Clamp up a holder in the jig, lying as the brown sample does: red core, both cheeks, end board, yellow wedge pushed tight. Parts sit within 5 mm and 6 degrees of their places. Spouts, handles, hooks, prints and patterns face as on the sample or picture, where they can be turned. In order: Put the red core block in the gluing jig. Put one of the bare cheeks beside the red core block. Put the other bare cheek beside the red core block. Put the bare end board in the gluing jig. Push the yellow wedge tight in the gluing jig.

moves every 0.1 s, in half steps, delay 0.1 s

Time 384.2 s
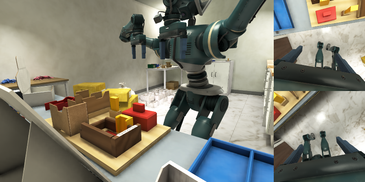C512 R502501485500600499453500588110e479458556 L536502409500600499452501588110e604436379

hold
B503502503
B512506511
B524511522
B535517533
B544523541
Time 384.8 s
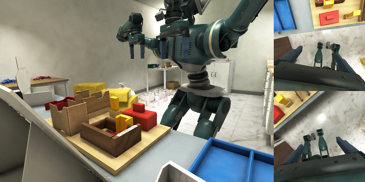C512 R497501472500600499448501586110e470458542 L535502398500600499447501585110e605436372

B551527547
B556530552
B558530554
B556530553
B553528550
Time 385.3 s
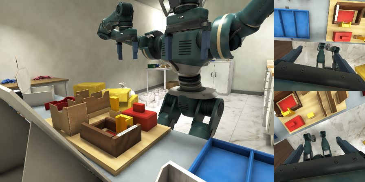C512 R487501427500600499433500574110e447458490 L538502361500600499432501574110e611436349

B546525544
B538520537
B528514527
B518508517
hold
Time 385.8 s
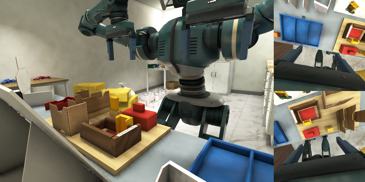C512 R485501397500600500424500565110e438458455 L544502338500600500424500565110e618436335

hold
hold
hold
hold
hold
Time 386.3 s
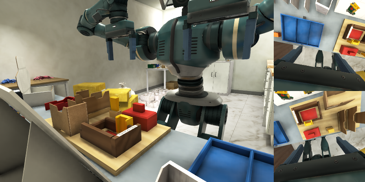C512 R485501398500600499424500565110e438458455 L544502338500600499424501565110e618436335

hold
R500502500 L500502500
R500514500e500512500 L500514500e500512500
R500530500e500530500 L500530500e500530500
R500544500e500544500 L500544500e500544500
R500550500e500548500 L500552500e500548498
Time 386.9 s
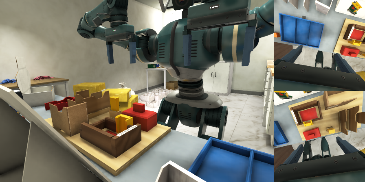C512 R485507397500600499424500565110e437463455 L544508338500600499424501565110e618442335

R500552500e498548500 L500552500e500546498
R500546500e500544500 L500546500e500542500
R500532500e502538500 L500532500e502540502
R500514500e502522500 L500514500e502526504
hold
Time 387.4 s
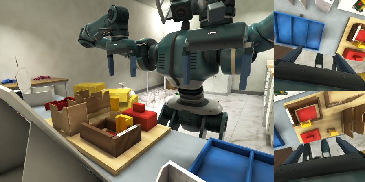C512 R485517397500600499424500566110e438474455 L544518338500600499424501565110e618452335

hold
hold
hold
R502504498500508500460
R506508498500518500460
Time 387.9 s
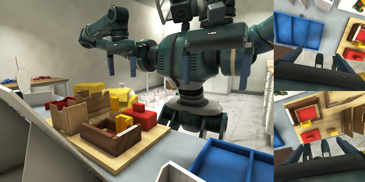C512 R485517397500600499427500568105e438473455 L544518338500600499424501565110e618452335

R514514495500534500460
R520520493500548500460
R522524491500558500460
R524526491500562500464e509486482
R524526491500562500500
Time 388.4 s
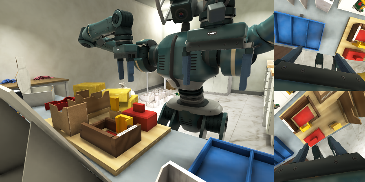C512 R490523395500600500467500594060e439472451 L544518338500600499424501565110e618452335

R524526491500562500500
R524526489500564500500
R524526491500564500500
R522526491500562500500e511488480
R520528491500562500500e511488480
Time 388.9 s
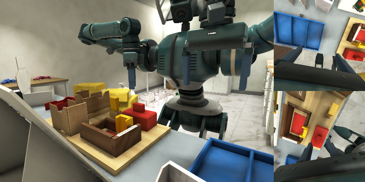C512 R496529393499600500518500598046e442469445 L544518338500600499424501565110e618452335

R518530493500562500500e511490480
R516530495500558500500
R514532495500544500500
R512534496500530500500
R506526498
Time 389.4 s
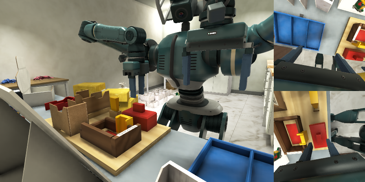C512 R500537391499600500559500581046e444469439 L544518338500600499424501565110e618452335

R502514500498504500500
R500506500
R500502500500500500500
hold
hold
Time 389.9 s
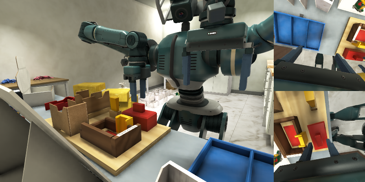C512 R500539391499600500561501580046e444469439 L544518338500600499424501565110e618452335

R500504500
R500510498
R500522498
R500534498
R500540500
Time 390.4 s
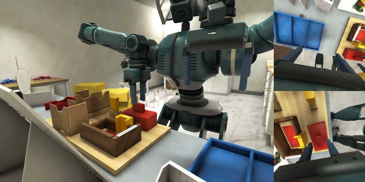C512 R500544391499600500560500580046e444472437 L544518338500600499424501565110e618452335

R500538500500500500460
R500526500498500500460
R500514500498500500460
R500506500500500500466
R500502500
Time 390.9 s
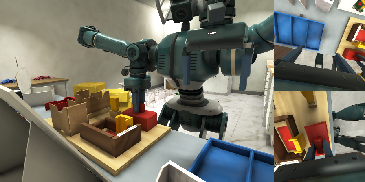C512 R500550391499600499560501580021e443475436 L544518338500600499424501565110e618452335

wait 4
R500496500
R500488500
R500468500
R500446498e505468516
R498420496e507458522
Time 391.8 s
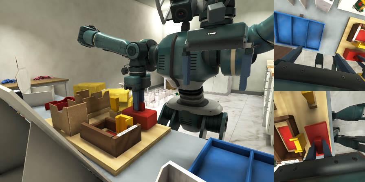C512 R500546391499600500560501580020e444472438 L544518338500600499424501565110e618452335

R494410494500502500500e507460524
R477424475500504500500e505474518
R458448456e502490508
R439474438500504500500e500506496
R431492431e499514486
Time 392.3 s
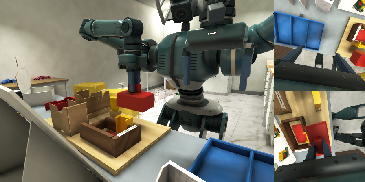C512 R494527384500600500562500579020e445466441 L544518338500600499424501565110e618452335

R429502427500504500500e501518478
R431506429e503518474
R444516442498502502500e503518476
R458522460498502502500e503516480
R479520477
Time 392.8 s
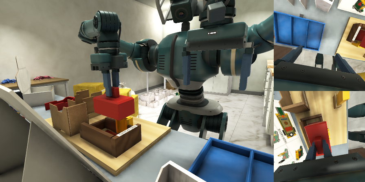C512 R477529367500600500564500577020e445471435 L544518338500600499424501565110e618452335

R494512490
hold
hold
hold
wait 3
R500498502
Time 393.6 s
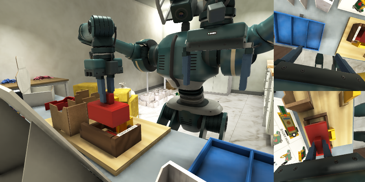C512 R476532365499600500564501576020e445472434 L544518338500600499424501565110e618452335

hold
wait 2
R500502500
R500508500
R502520502
R502530502
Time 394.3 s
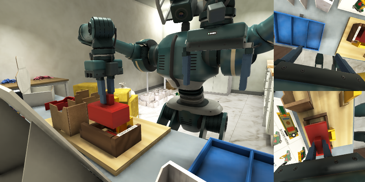C512 R476535366499600500564501577020e445473434 L544518338500600499424501565110e618452335

R502538502
R502542500
R502542500
R502542502
R500540502
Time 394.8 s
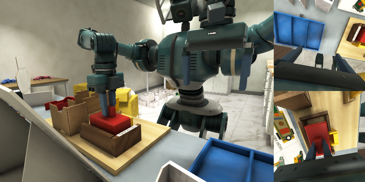C512 R476545366499600500564501576020e444478433 L544518338500600499424501565110e618452335

R500534500
R500524500
R500512500
hold
hold
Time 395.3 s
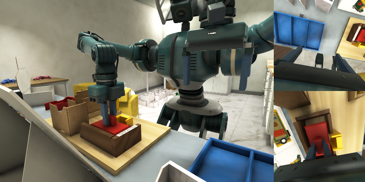C512 R476551366499600499564501576020e443481432 L544518338500600499424501565110e618452335

R500502502500500500518
hold
R500502500
hold
hold
R500494500
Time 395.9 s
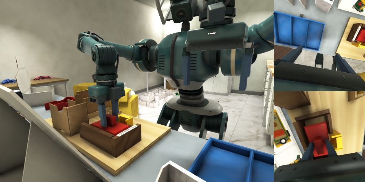C512 R476551366499600499564501576038e443481432 L544518338500600499424501565110e618452335

R500486500
R500466500
R500446500
R498426502500492500500e506460512
R494420510502482500490
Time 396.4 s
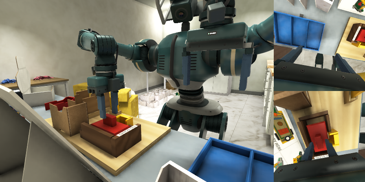C512 R476538366499600499561501579038e444476434 L544518338500600499424501565110e618452335

R481440533502466500500
R470470555500450500500
R463490570500440498500
R461498572500438500500
R461502574502438500500
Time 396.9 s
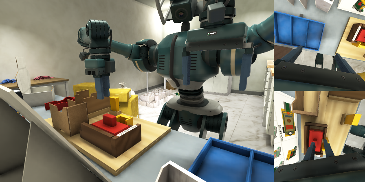C512 R467532382499600499518501598028e438475449 L544518338500600499424501565110e618452335

R461504574502438500500
R461504574502438500500
R461502574500436500500e491516580
R461500572500436500500
R461502572500436500500
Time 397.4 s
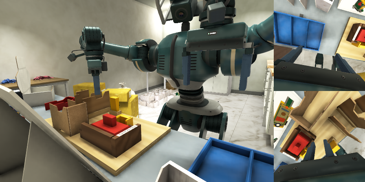C512 R456532401499600499461501592028e435480471 L544518338500600499424501565110e618452335

R461504572502438500500
R463506572502440500500
R469510561502448500500
R474516551500460500500
R483516529500478500500
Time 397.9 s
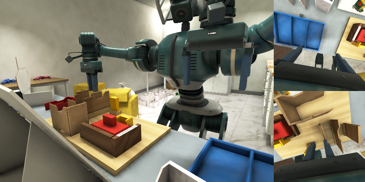C512 R448535417500600499424500566028e436488491 L544518338500600499424501565110e618452335

R493514512
hold
hold
hold
R500504498
R498510498
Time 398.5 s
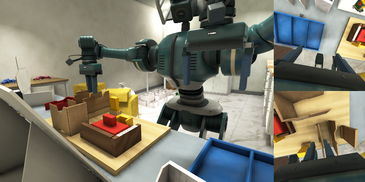C512 R447537418500600499424500565028e437489493 L544518338500600499424501565110e618452335

R498526498
R496540498500498502500
R498548500
R500544500500500500472e500504500
R500532500
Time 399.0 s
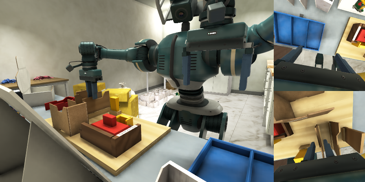C512 R447546418499600500423499564028e437491492 L544518338500600499424501565110e618452335

R500516498
R500506500
hold
hold
hold
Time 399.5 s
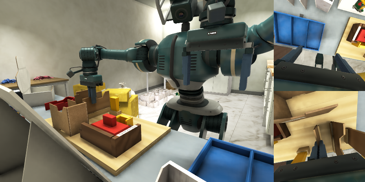C512 R447549417499600500423500564003e437491492 L544518338500600499424501565110e618452335

hold
R500496500
R500488500
R500466500
R500444500
R500418498
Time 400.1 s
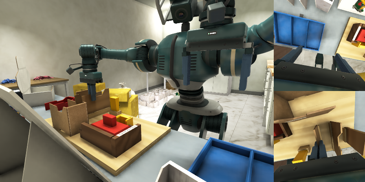C512 R447542418499600499423500564003e437490493 L544518338500600499424501565110e618452335

R500400498
R500396494500508500500
R503406486500520500500
R511434466502536500500e496458456
R516464443502552500500e496456440
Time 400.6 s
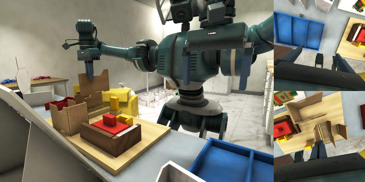C512 R448518414499600500433500574003e437481487 L544518338500600499424501565110e618452335

R521486431500560500500
R523498427498562500500
R523502425498562500500
R523502425498562500500
R523502425498562500500
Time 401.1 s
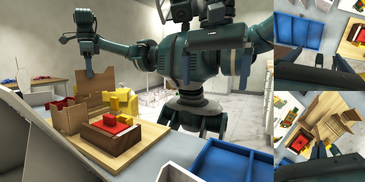C512 R454516395499600500483500599003e436474467 L544518338500600499424501565110e618452335

R523502425498562500500e515474427
R523502425500562500500e519474429
R523502425500562500500e521478429
R523504425498562500500
R523510427498560500500
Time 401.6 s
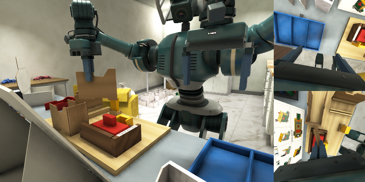C512 R461517373500600500544500590003e442468448 L544518338500600499424501565110e618452335

R521526435498550500500
R518544445498538500500
R511556464498522500500
R505556482500508500500
R502538494
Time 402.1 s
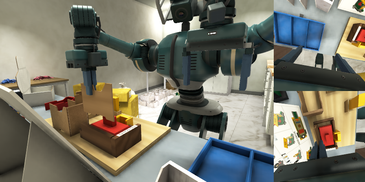C512 R464528363500600499564500576003e445471436 L544518338500600499424501565110e618452335

R500520500
hold
R500502500
hold
hold
R502504500
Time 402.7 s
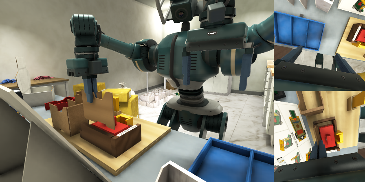C512 R464531362500600499564501577003e445473435 L544518338500600499424501565110e618452335

R502512500
R502526500
R502540500
R502548500500502500500e498514496
R500550500
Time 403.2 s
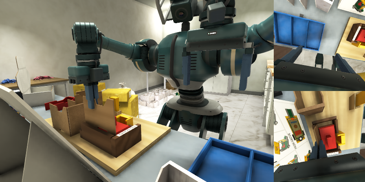C512 R465540362500600500565500576003e444476434 L544518338500600499424501565110e618452335

R500548500
R500544502
R500532502
R500518500
hold
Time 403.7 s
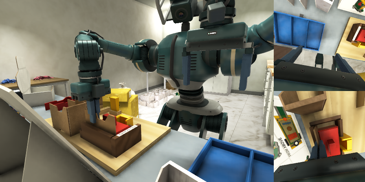C512 R465549362500600499565500576003e443480433 L544518338500600499424501565110e618452335

R500502500
hold
hold
R500502500500500500518
hold
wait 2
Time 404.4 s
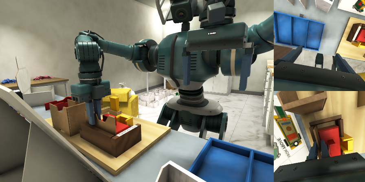C512 R465549362500600499565501576021e443480433 L544518338500600499424501565110e618452335

R500496500
R500492500
R500476500
R500454500
R498436504500504500500
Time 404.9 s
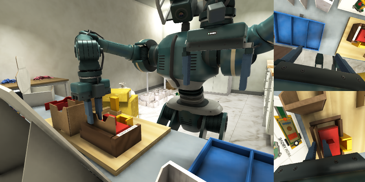C512 R465546362500600499565501576021e443478434 L544518338500600499424501565110e618452335

R495426514500514500500
R488438537500528500507
R481466567500544498500e483472567
R474490589502556498500
R470500599502560500500
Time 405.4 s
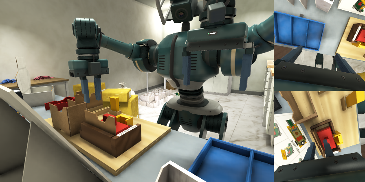C512 R462532373500600499582500558028e440471448 L544518338500600499424501565110e618452335

R470502603502562500500
R470502603500564500500
R470502603500564500500
R470502603502562500500
R470502603502562500500
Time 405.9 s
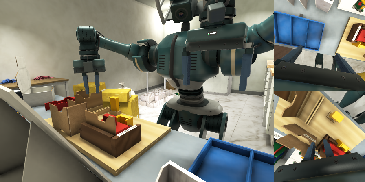C512 R453532403500600499600500498028e437474477 L544518338500600499424501565110e618452335

R470502601502562500500e512532608
R470502601502564500500e520540605
R470502599502562500500e526550601
R472508591502554500500
R477514573502542500500
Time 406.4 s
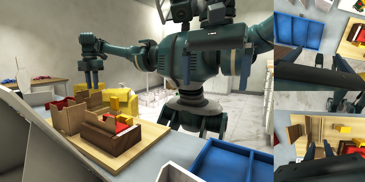C512 R446533427500600499586499449028e442486504 L544518338500600499424501565110e618452335

R484518549502528500500
R491514524
R496510508
hold
hold
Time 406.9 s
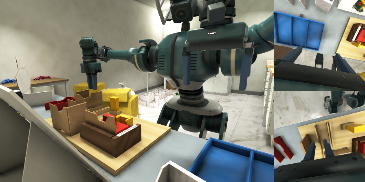C512 R443536436500600499576500436028e445493510 L544518338500600499424501565110e618452335

hold
hold
R498504500
R498510502
R498526502
R496540502502500500500
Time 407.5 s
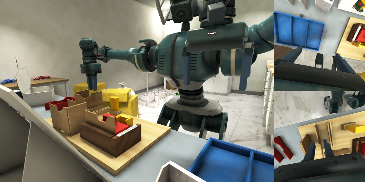C512 R442538436500600500577500436028e445493511 L544518338500600499424501565110e618452335

R498548502
R500544502500500502472
R500532500
R500516500
R500506500
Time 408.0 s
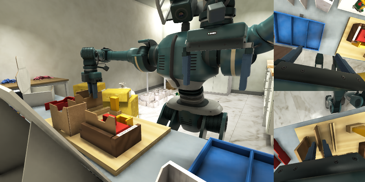C512 R442548436499600500577501436013e445495511 L544518338500600499424501565110e618452335

R500502500
hold
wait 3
R500496500
R500486500
R500460500
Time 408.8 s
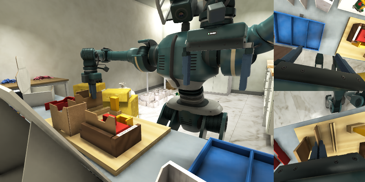C512 R442546436499600500577501436003e445495511 L544518338500600499424501565110e618452335

R500432498
R498404498
R500388496502498500500
R507392486502484498500
R517410469500468498500
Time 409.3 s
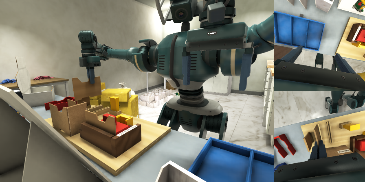C512 R443523435500600500579501439003e444488507 L544518338500600499424501565110e618452335

R530446445500452500500e484438447
R543480426500440500500e483436433
R549498416500434500500e485442423
R548502414500432498500e487452416
R548502414498434498500e490458412
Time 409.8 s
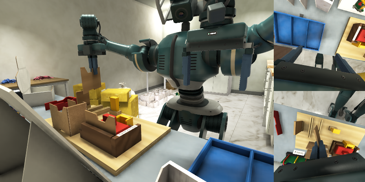C512 R455516414500600501600501495003e440473489 L544518338500600499424501565110e618452335

R550504412498434498500
R548504412498434500500
R548502414498434500500
R548502414498432500500
R548506414498434498500e514488405
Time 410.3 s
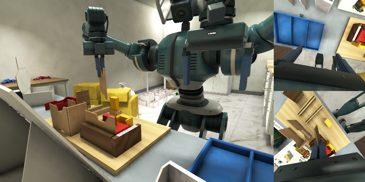C512 R467516393499600501588501548003e440466463 L544518338500600499424501565110e618452335

R545522418500440498500
R541538428500450500500
R528556453498470500500
R515562475498488500500
R504546492
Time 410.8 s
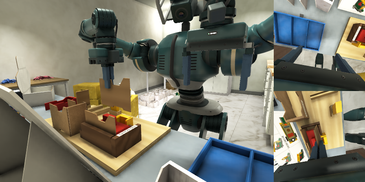C512 R476527378499600500565500576003e442469445 L544518338500600499424501565110e618452335

R500524498
R500510500
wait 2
R500498502
hold
R502504500
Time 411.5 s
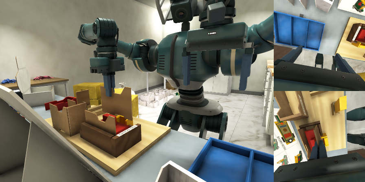C512 R476531377499600500565500576003e442470444 L544518338500600499424501565110e618452335

R502512500
R504526500
R504540500
R502548500e498512494
R500550500
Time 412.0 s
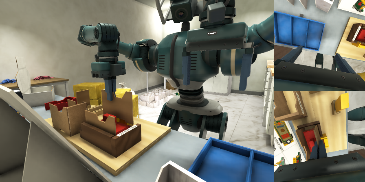C512 R477539377499600500565500576003e441473443 L544518338500600499424501565110e618452335

R500548500500498500500
R500546500
R500534500
R500518500
R500506500
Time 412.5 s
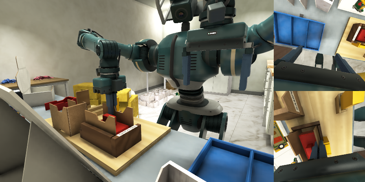C512 R476548377499600500564500577003e440477441 L544518338500600499424501565110e618452335

hold
hold
R500500500500500500518
hold
hold
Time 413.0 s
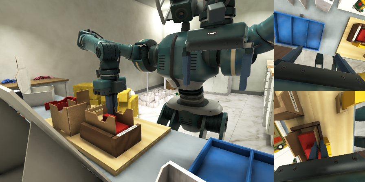C512 R476548377499600500564500577017e440478441 L544518338500600499424501565110e618452335

hold
R500498500
R500494500
R500478500
R500454500
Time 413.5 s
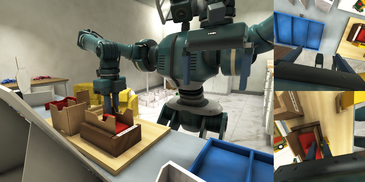C512 R477547377499600500564500577021e440477441 L544518338500600499424501565110e618452335

R496434504500496500500
R491426514500486500500
R473440533500472500512
R454468558500456500500
R439490579500446500500e476514595
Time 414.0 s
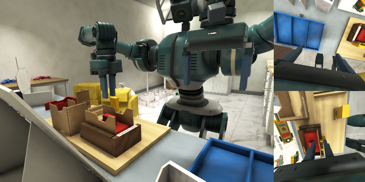C512 R471532384499600500548501588033e438473452 L544518338500600499424501565110e618452335

R434500587500440500500e478524607
R432502591502436500500e486530609
R432502591502436500500e495534610
R432500589502436500500
R430500591502436500500
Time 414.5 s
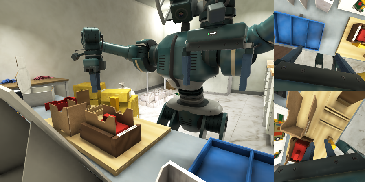C512 R453532408499600499493501600033e435481481 L544518338500600499424501565110e618452335

R430502591502436500500
R430502589500436500500
R432502587500436500500
R432502587502436500500
R439504579502444502500
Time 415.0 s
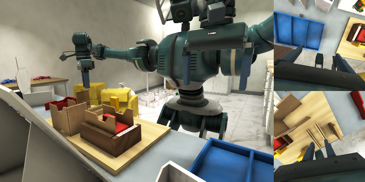C512 R433532434500600499435501576033e442492505 L544518338500600499424501565110e618452335

R451510564500458502500
R466514543500472500500
R483514521
R494510506
hold
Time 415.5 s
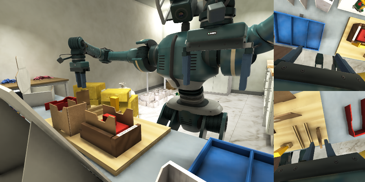C512 R427535442500600499424501564033e447496513 L544518338500600499424501565110e618452335

hold
hold
R500504498
R500510498500500502500
R500524500
R500538500
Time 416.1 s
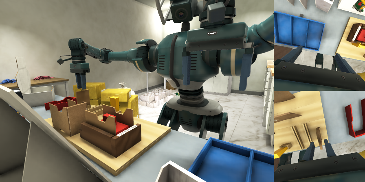C512 R426537441499600499424500565033e447497513 L544518338500600499424501565110e618452335

R502546500
R502544500500500500467
R500530500
R500516500
R500506500
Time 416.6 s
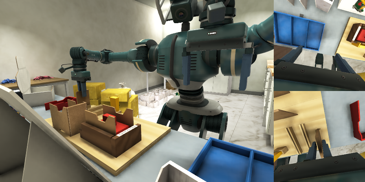C512 R427547441499600499424500565011e447498514 L544518338500600499424501565110e618452335

hold
hold
R500496500
R500488500
R500466500
R500442500
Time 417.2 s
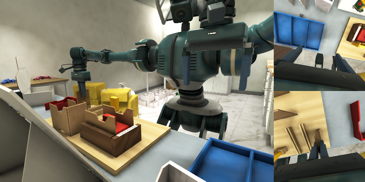C512 R427545441499600499424500565008e447497514 L544518338500600499424501565110e618452335

R500414498
R504396492
R517392471e478462461
R534404449e472450445
R551434426e471446435
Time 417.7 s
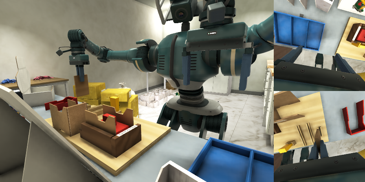C512 R429521437499600499424500565008e443490506 L544518338500600499424501565110e618452335

R564468409e473448425
R572490401
R574498399
R572500397
R572500397e494456396
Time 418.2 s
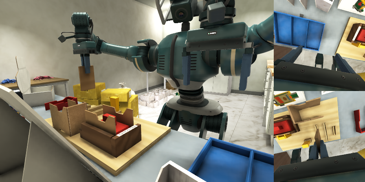C512 R447514413499600500424499564008e437477482 L544518338500600499424501565110e618452335

R572500397e502458394
R572500397e510464392
R572500397e517472389
R570500397e526476391
R570500397e535480388
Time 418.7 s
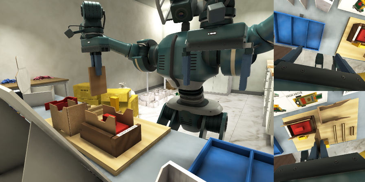C512 R466514386499600500424499564008e440468453 L544518338500600499424501565110e618452335

R572500397e543484390
R570500399e550488396
R564500405
R553508424
R538516444
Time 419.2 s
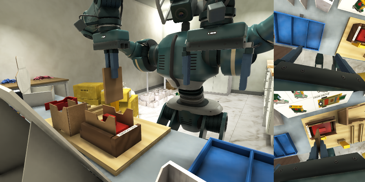C512 R485514361499600500424499564008e453465427 L544518338500600499424501565110e618452335

R519516469
R505514488
hold
R500502500
hold
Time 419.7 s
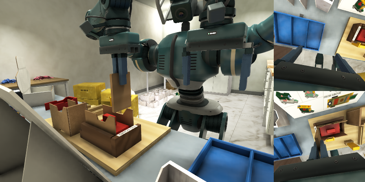C512 R489517355499600499424500564008e455467423 L544518338500600499424501565110e618452335

hold
R500504500
R502508502
R502516502
R502522502
R502520502
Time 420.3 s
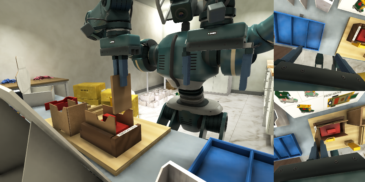C512 R489519355499600499424500564008e455468422 L544518338500600499424501565110e618452335

R500514500
hold
hold
hold
R500504500
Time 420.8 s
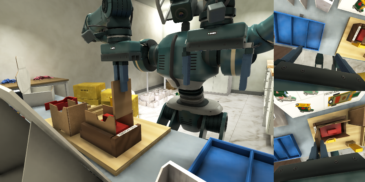C512 R489522355500600499424500564008e455469422 L544518338500600499424501565110e618452335

R500514500
R500536502
R500556502
R500570500e494526494
R502576500
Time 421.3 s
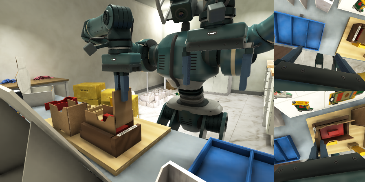C512 R489535355499600499424500565008e453474421 L544518338500600499424501565110e618452335

R502572500
R500560502498498500500
R500540502
R500522502500500500500
R502508500
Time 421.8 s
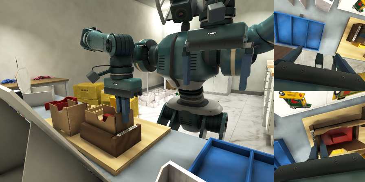C512 R489546355499600499423500564008e452480420 L544518338500600499424501565110e618452335

hold
hold
R500500500500500500518
hold
R500500500
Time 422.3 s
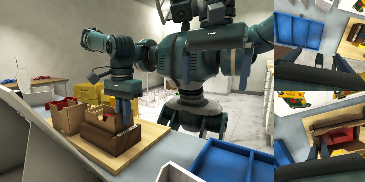C512 R489547355499600499423500564021e452480420 L544518338500600499424501565110e618452335

hold
L500500500500500500460
R500496500 L500500500500500500460
R500486500 L500500500500500500460
R500466500 L500500500500500500460
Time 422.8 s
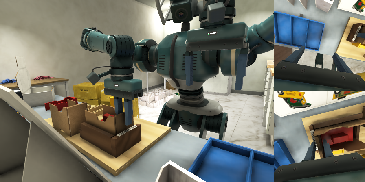C512 R489546355499600499423500564026e452479420 L544518338500600499424501565087e618452335

R498446502 L500500500500500500460
R495436516 L500500500500500500460
R489440536500500500536 L500500500500500500460
R483462569e470472559 L500500500500500500460
R476488597e457482582 L500500500500500500460
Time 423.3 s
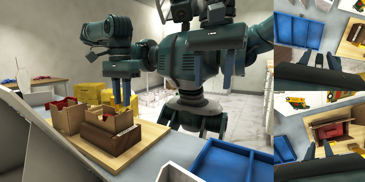C512 R486532366499600498423500564041e449472428 L544518338500600499424501565037e618452335

R471502613e452494598 L500500502500500500460
R469504619e454502608 L500500502500500500467
R469502623e461508616 L500498500
R471504623502500498500e467514621
R471506619e477520623
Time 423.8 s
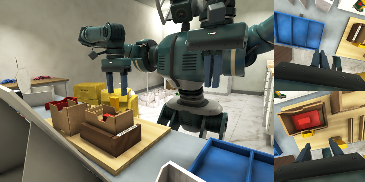C512 R479532394499600498423501564062e437473458 L544518338500600499424500565000e618452335

R473510611 L500502500
R478520589
R485528563
R491526532
R498516512
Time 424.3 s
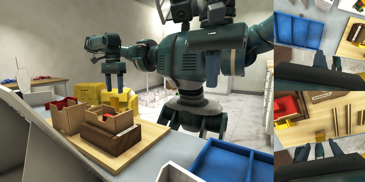C512 R473538415499600499423500564062e435480480 L544518338500600499424500565000e618452335

R500508502
hold
hold
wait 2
L502498500
L504498498
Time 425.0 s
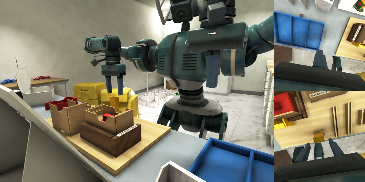C512 R473538415499600499423500564062e435481480 L544518338500600499424501565000e618452335

L508496496
L512494494500498502500e518516493
L516494491e524524491
L520494489502498502500e526526493
L522492489502498502500e530526495
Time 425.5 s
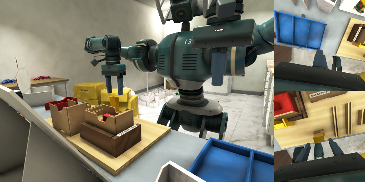C512 R474538415499600499423500564062e435481480 L547517336499600500423499564000e623456334

L525488487502496504500e534530495
L531490485e538536494
L535492483500494504500e540542496
L539492480500494504500e544548498
L545492478502492504500e546550502
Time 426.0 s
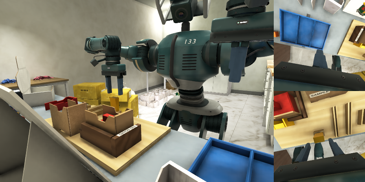C512 R473538415499600499423500564062e435481480 L556514332495600501421496561000e633467333

L551494478502490504500e546554506
L557496478502488504500e548560510
L563500477502484504500e551566514
L565506479504480504500
L563514483506478508500
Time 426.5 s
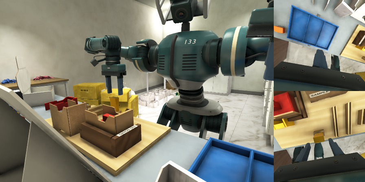C512 R473538415499600499423500564062e435481480 L571513326490599503414490549000e647483336

L552520490510476510500
L534524497512476511500
L512526504514480511500
Re500500500 L496526508515484513500e506554508
L484526511515486513500e500558502
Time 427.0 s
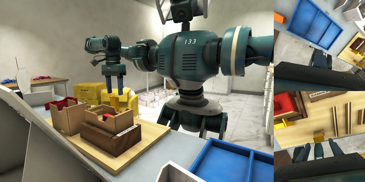C512 R474538415499600499423500564062e435481480 L579519326479597511408477530000e654500341

L473526515517490515500e490566494
L465524517517494515500e482558491
L459518520515496513500e475550487
L453514524515498513500e467548483
L447512526514502511500e463546480
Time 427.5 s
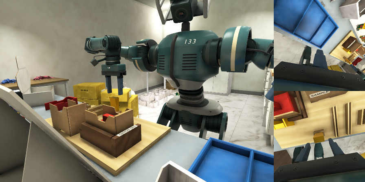C512 R473538415499600499423500564062e435481480 L568525331464590524411459520000e649515339

L443508530514506511500e455540476
L439504537512510509500e449534472
L438500541510512508500
L436496543506514506500
L438492545504516504500e434510465
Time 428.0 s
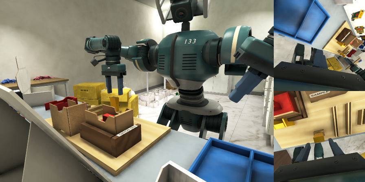C512 R474538415499600499423500564062e435480480 L553526340461585535415452524000e635523331

L440490549504516502500e439500467
L446490550502516500500e435492469
L450490550498518498500e433484469
L454490550494518496500e433476471
L460490550492516494500e435466473
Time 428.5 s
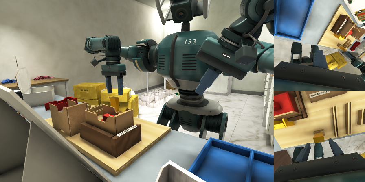C512 R473538415499600499423500564062e435481480 L538523354470587540420454539000e617520322

L466492549490516492500e437460477
L472496545488514493500e443456480
L476498541486514493500e445454484
L482500537486512491500e447452488
L485502531484510489500e454448490
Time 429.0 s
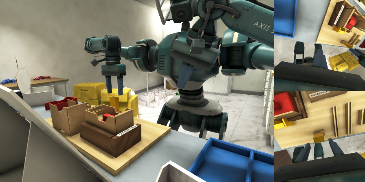C512 R473538415499600499423500564062e435481480 L531522365482593531422467553000e601509317

L491504526484508489500e456446496
L493506522482506491500e462448498
L495506518482506491500e466452499
L496506512484504491500e470450503
L498506508484504491500e472452505
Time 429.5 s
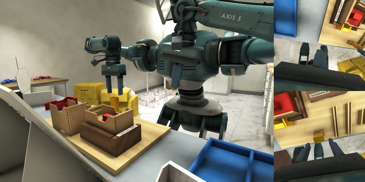C512 R473538415499600499423500564062e435480480 L530524370492598516423484561000e590495317

L500506506484502493500e476456507
L500506504486502493500e480460507
L502506500488500495500
L502504498488500495500e486472507
L502504498490500496500
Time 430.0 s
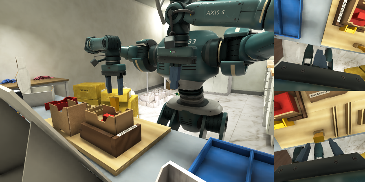C512 R474538415499600499423500564062e435481480 L530526371498600505423495563000e585485318

L502502500492500496500e492476506
L502502500494500496500
hold
hold
hold
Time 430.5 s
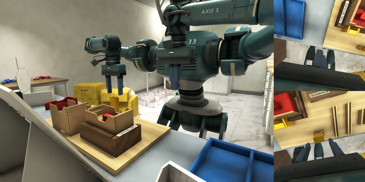C512 R474538415499600499423500564062e435481480 L530526370500600500423500563000e584482319

L498502502
L492508506
L483520519
L471530531
L456544544
L448554554
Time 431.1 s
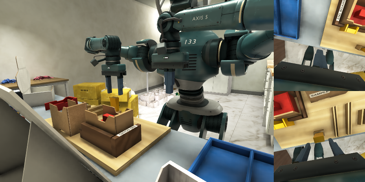C512 R474538415499600499423500564062e435481480 L523534378500600500423500563000e574484321

L446562558e417518529
L448566556498500502500
L456576546
L467582535
L479576521
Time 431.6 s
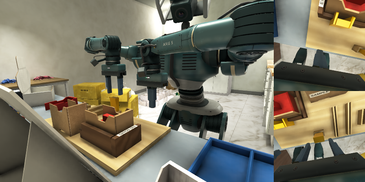C512 R473538415499600499423500564062e435480480 L512551389500600499422501563000e555492329

L490562510
L496538504
L500520502
hold
hold
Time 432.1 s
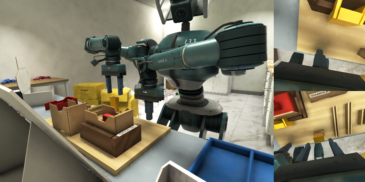C512 R474538415499600499423500564062e435481480 L510561391500600500422500563000e553497330

hold
R500502498 L498504500
R500508498 L498508500
R498524498 L496518502
R498536498 L496526502
R500542500 L498530502
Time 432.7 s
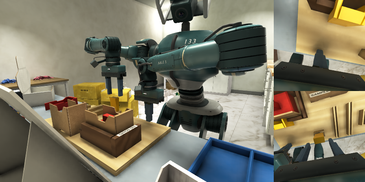C512 R473542414499600499423500564062e435482479 L510563391500600500422500563000e552499331

R500540500498500500460 L500526500500500502500
R500528500498500500460 L500520500
R498516500500502500460 L500522500
R498506498500502500460 L500524500
R500502498500500500460
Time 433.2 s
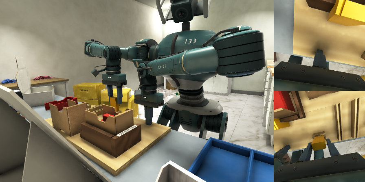C512 R473549414499600499424500565038e434485479 L510566391499600500423500563000e552500331

R500500498500500500490
R500500498500500500490
R500500498500500500490
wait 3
R500494498 L500526500
R500488498
R500472498e504482502 L500528500
R500452498e506472506
R498436498
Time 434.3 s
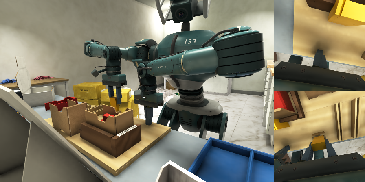C512 R473548414499600499424500565037e435483479 L510566391500600500423500563000e552501331

R498432496
R498416496
R500422496 L500526500
R500452494 L500522500e500506500
R503486484 L500514500
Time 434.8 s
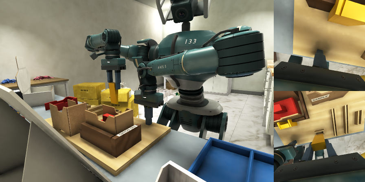C512 R474530414499600498424500565037e436477480 L510566391499600500423500563000e552500331

R511492468500500500500 L502490500
R516492453498500502500 L506462494
R520492445 L525434477
R524498441498500502500 L548422458500500500540
R523500437496500502500e511478435 L568424443500500500540
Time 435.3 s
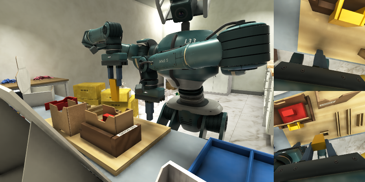C512 R478527402498600497424500565037e437472465 L515554387499600500422500563001e559494326

R523500437496498502500 L577430437502500500540e608460455
R523500439496500502500 L579436435500500500540e617460463
R523502439496500502500 L575438437e615470473
R523502439496500502500 L564448447500500498500e599482484
R521502439498500504500 L548460460
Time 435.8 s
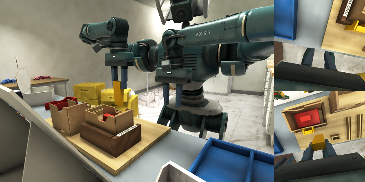C512 R484527387496600495423500564037e441468448 L533539372498600500422499563042e588485318

R516512445498500502500 L529476475
R510522454 L513488487
R503522472498500500500 L504498496
R500514488
hold
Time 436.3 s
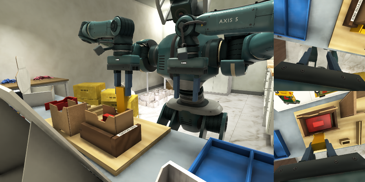C512 R487531375495600493423500564037e444469438 L538534368499600500423499563050e595485318

hold
L500500500
R500500500
hold
R500504500
R500510498
R498520498
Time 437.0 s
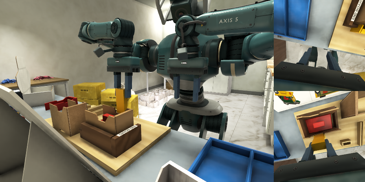C512 R487533375495600493423500564037e444470438 L539534368499600500422499563050e594485318

R498528498
R500532500
R500532502
R500536502
R498534500
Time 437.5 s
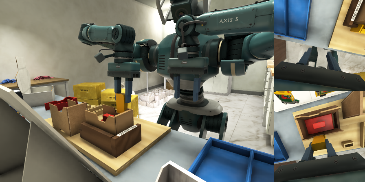C512 R487536375494599492423500564037e444472437 L539534368499600500422499563050e594484318

hold
R500524502
R500524502502500498500
hold
hold
hold
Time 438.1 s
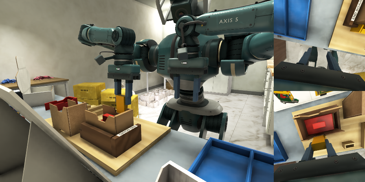C512 R487537375494599492423500564037e444473437 L539534368499600500422499563050e594485318

R500528502
R498536500e498510496
R498546500
R498552500
R498558500
R498556500
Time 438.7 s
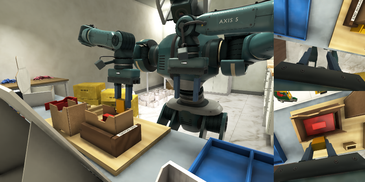C512 R487543374494600492424500564037e443475436 L539534368499600500422499563050e594485318

R500552502
R500542502
R500534502502498498500
hold
hold
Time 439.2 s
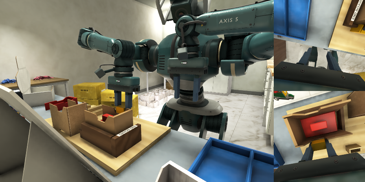C512 R486547374494600492424501565037e443477435 L539534368499600500422499563050e594485318

hold
R500530504
hold
R500532504
hold
R500532504
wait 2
R502524504
R502516504
R502508504
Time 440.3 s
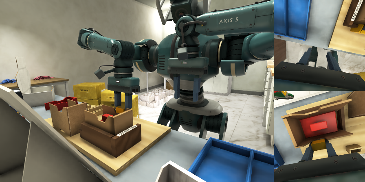C512 R486548374495600493424501565037e443477435 L539534368499600500422499563050e594485318

R502502504502498498518
hold
R500500502
hold
hold
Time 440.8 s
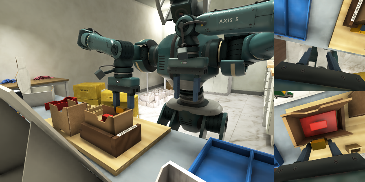C512 R486548374495600493423501564055e443477436 L539534368499600500422499563050e594484318

R500496500
R500488500
R502468502
R504446504
R513426513502500498500e507460516
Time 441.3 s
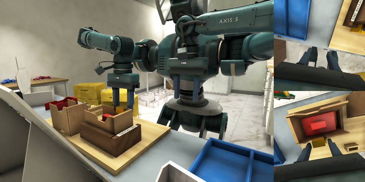C512 R487539375496600493423501564055e443474437 L539534368499600500422499563050e594484318

R521418525506500496500
R525428531508500496500
R525448531506500496500
R519470523504500496500
R511484514
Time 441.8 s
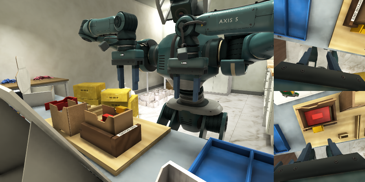C512 R493524382499600498423501564055e445467441 L539534368499600500422499563050e594484318

hold
R500500500502500500500
hold
hold
hold
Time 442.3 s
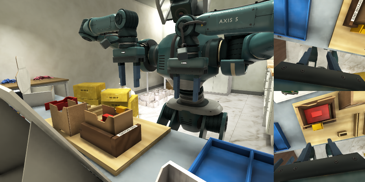C512 R493524382499600499423500564055e445466441 L539534368499600500422499563050e594484318

hold
hold
hold
hold
hold
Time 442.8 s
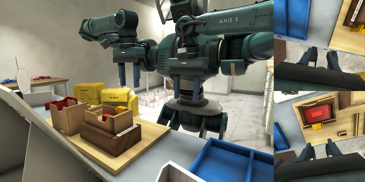C512 R493524382499600499423500564055e445466441 L539534368499600500422499563050e594484318

hold
hold
hold
hold
hold
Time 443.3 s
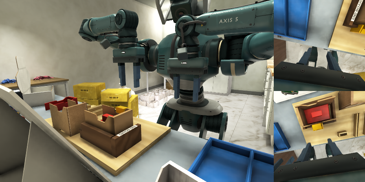C512 R493524382499600499423500564055e445466441 L539534368499600500422499563050e594484318

done
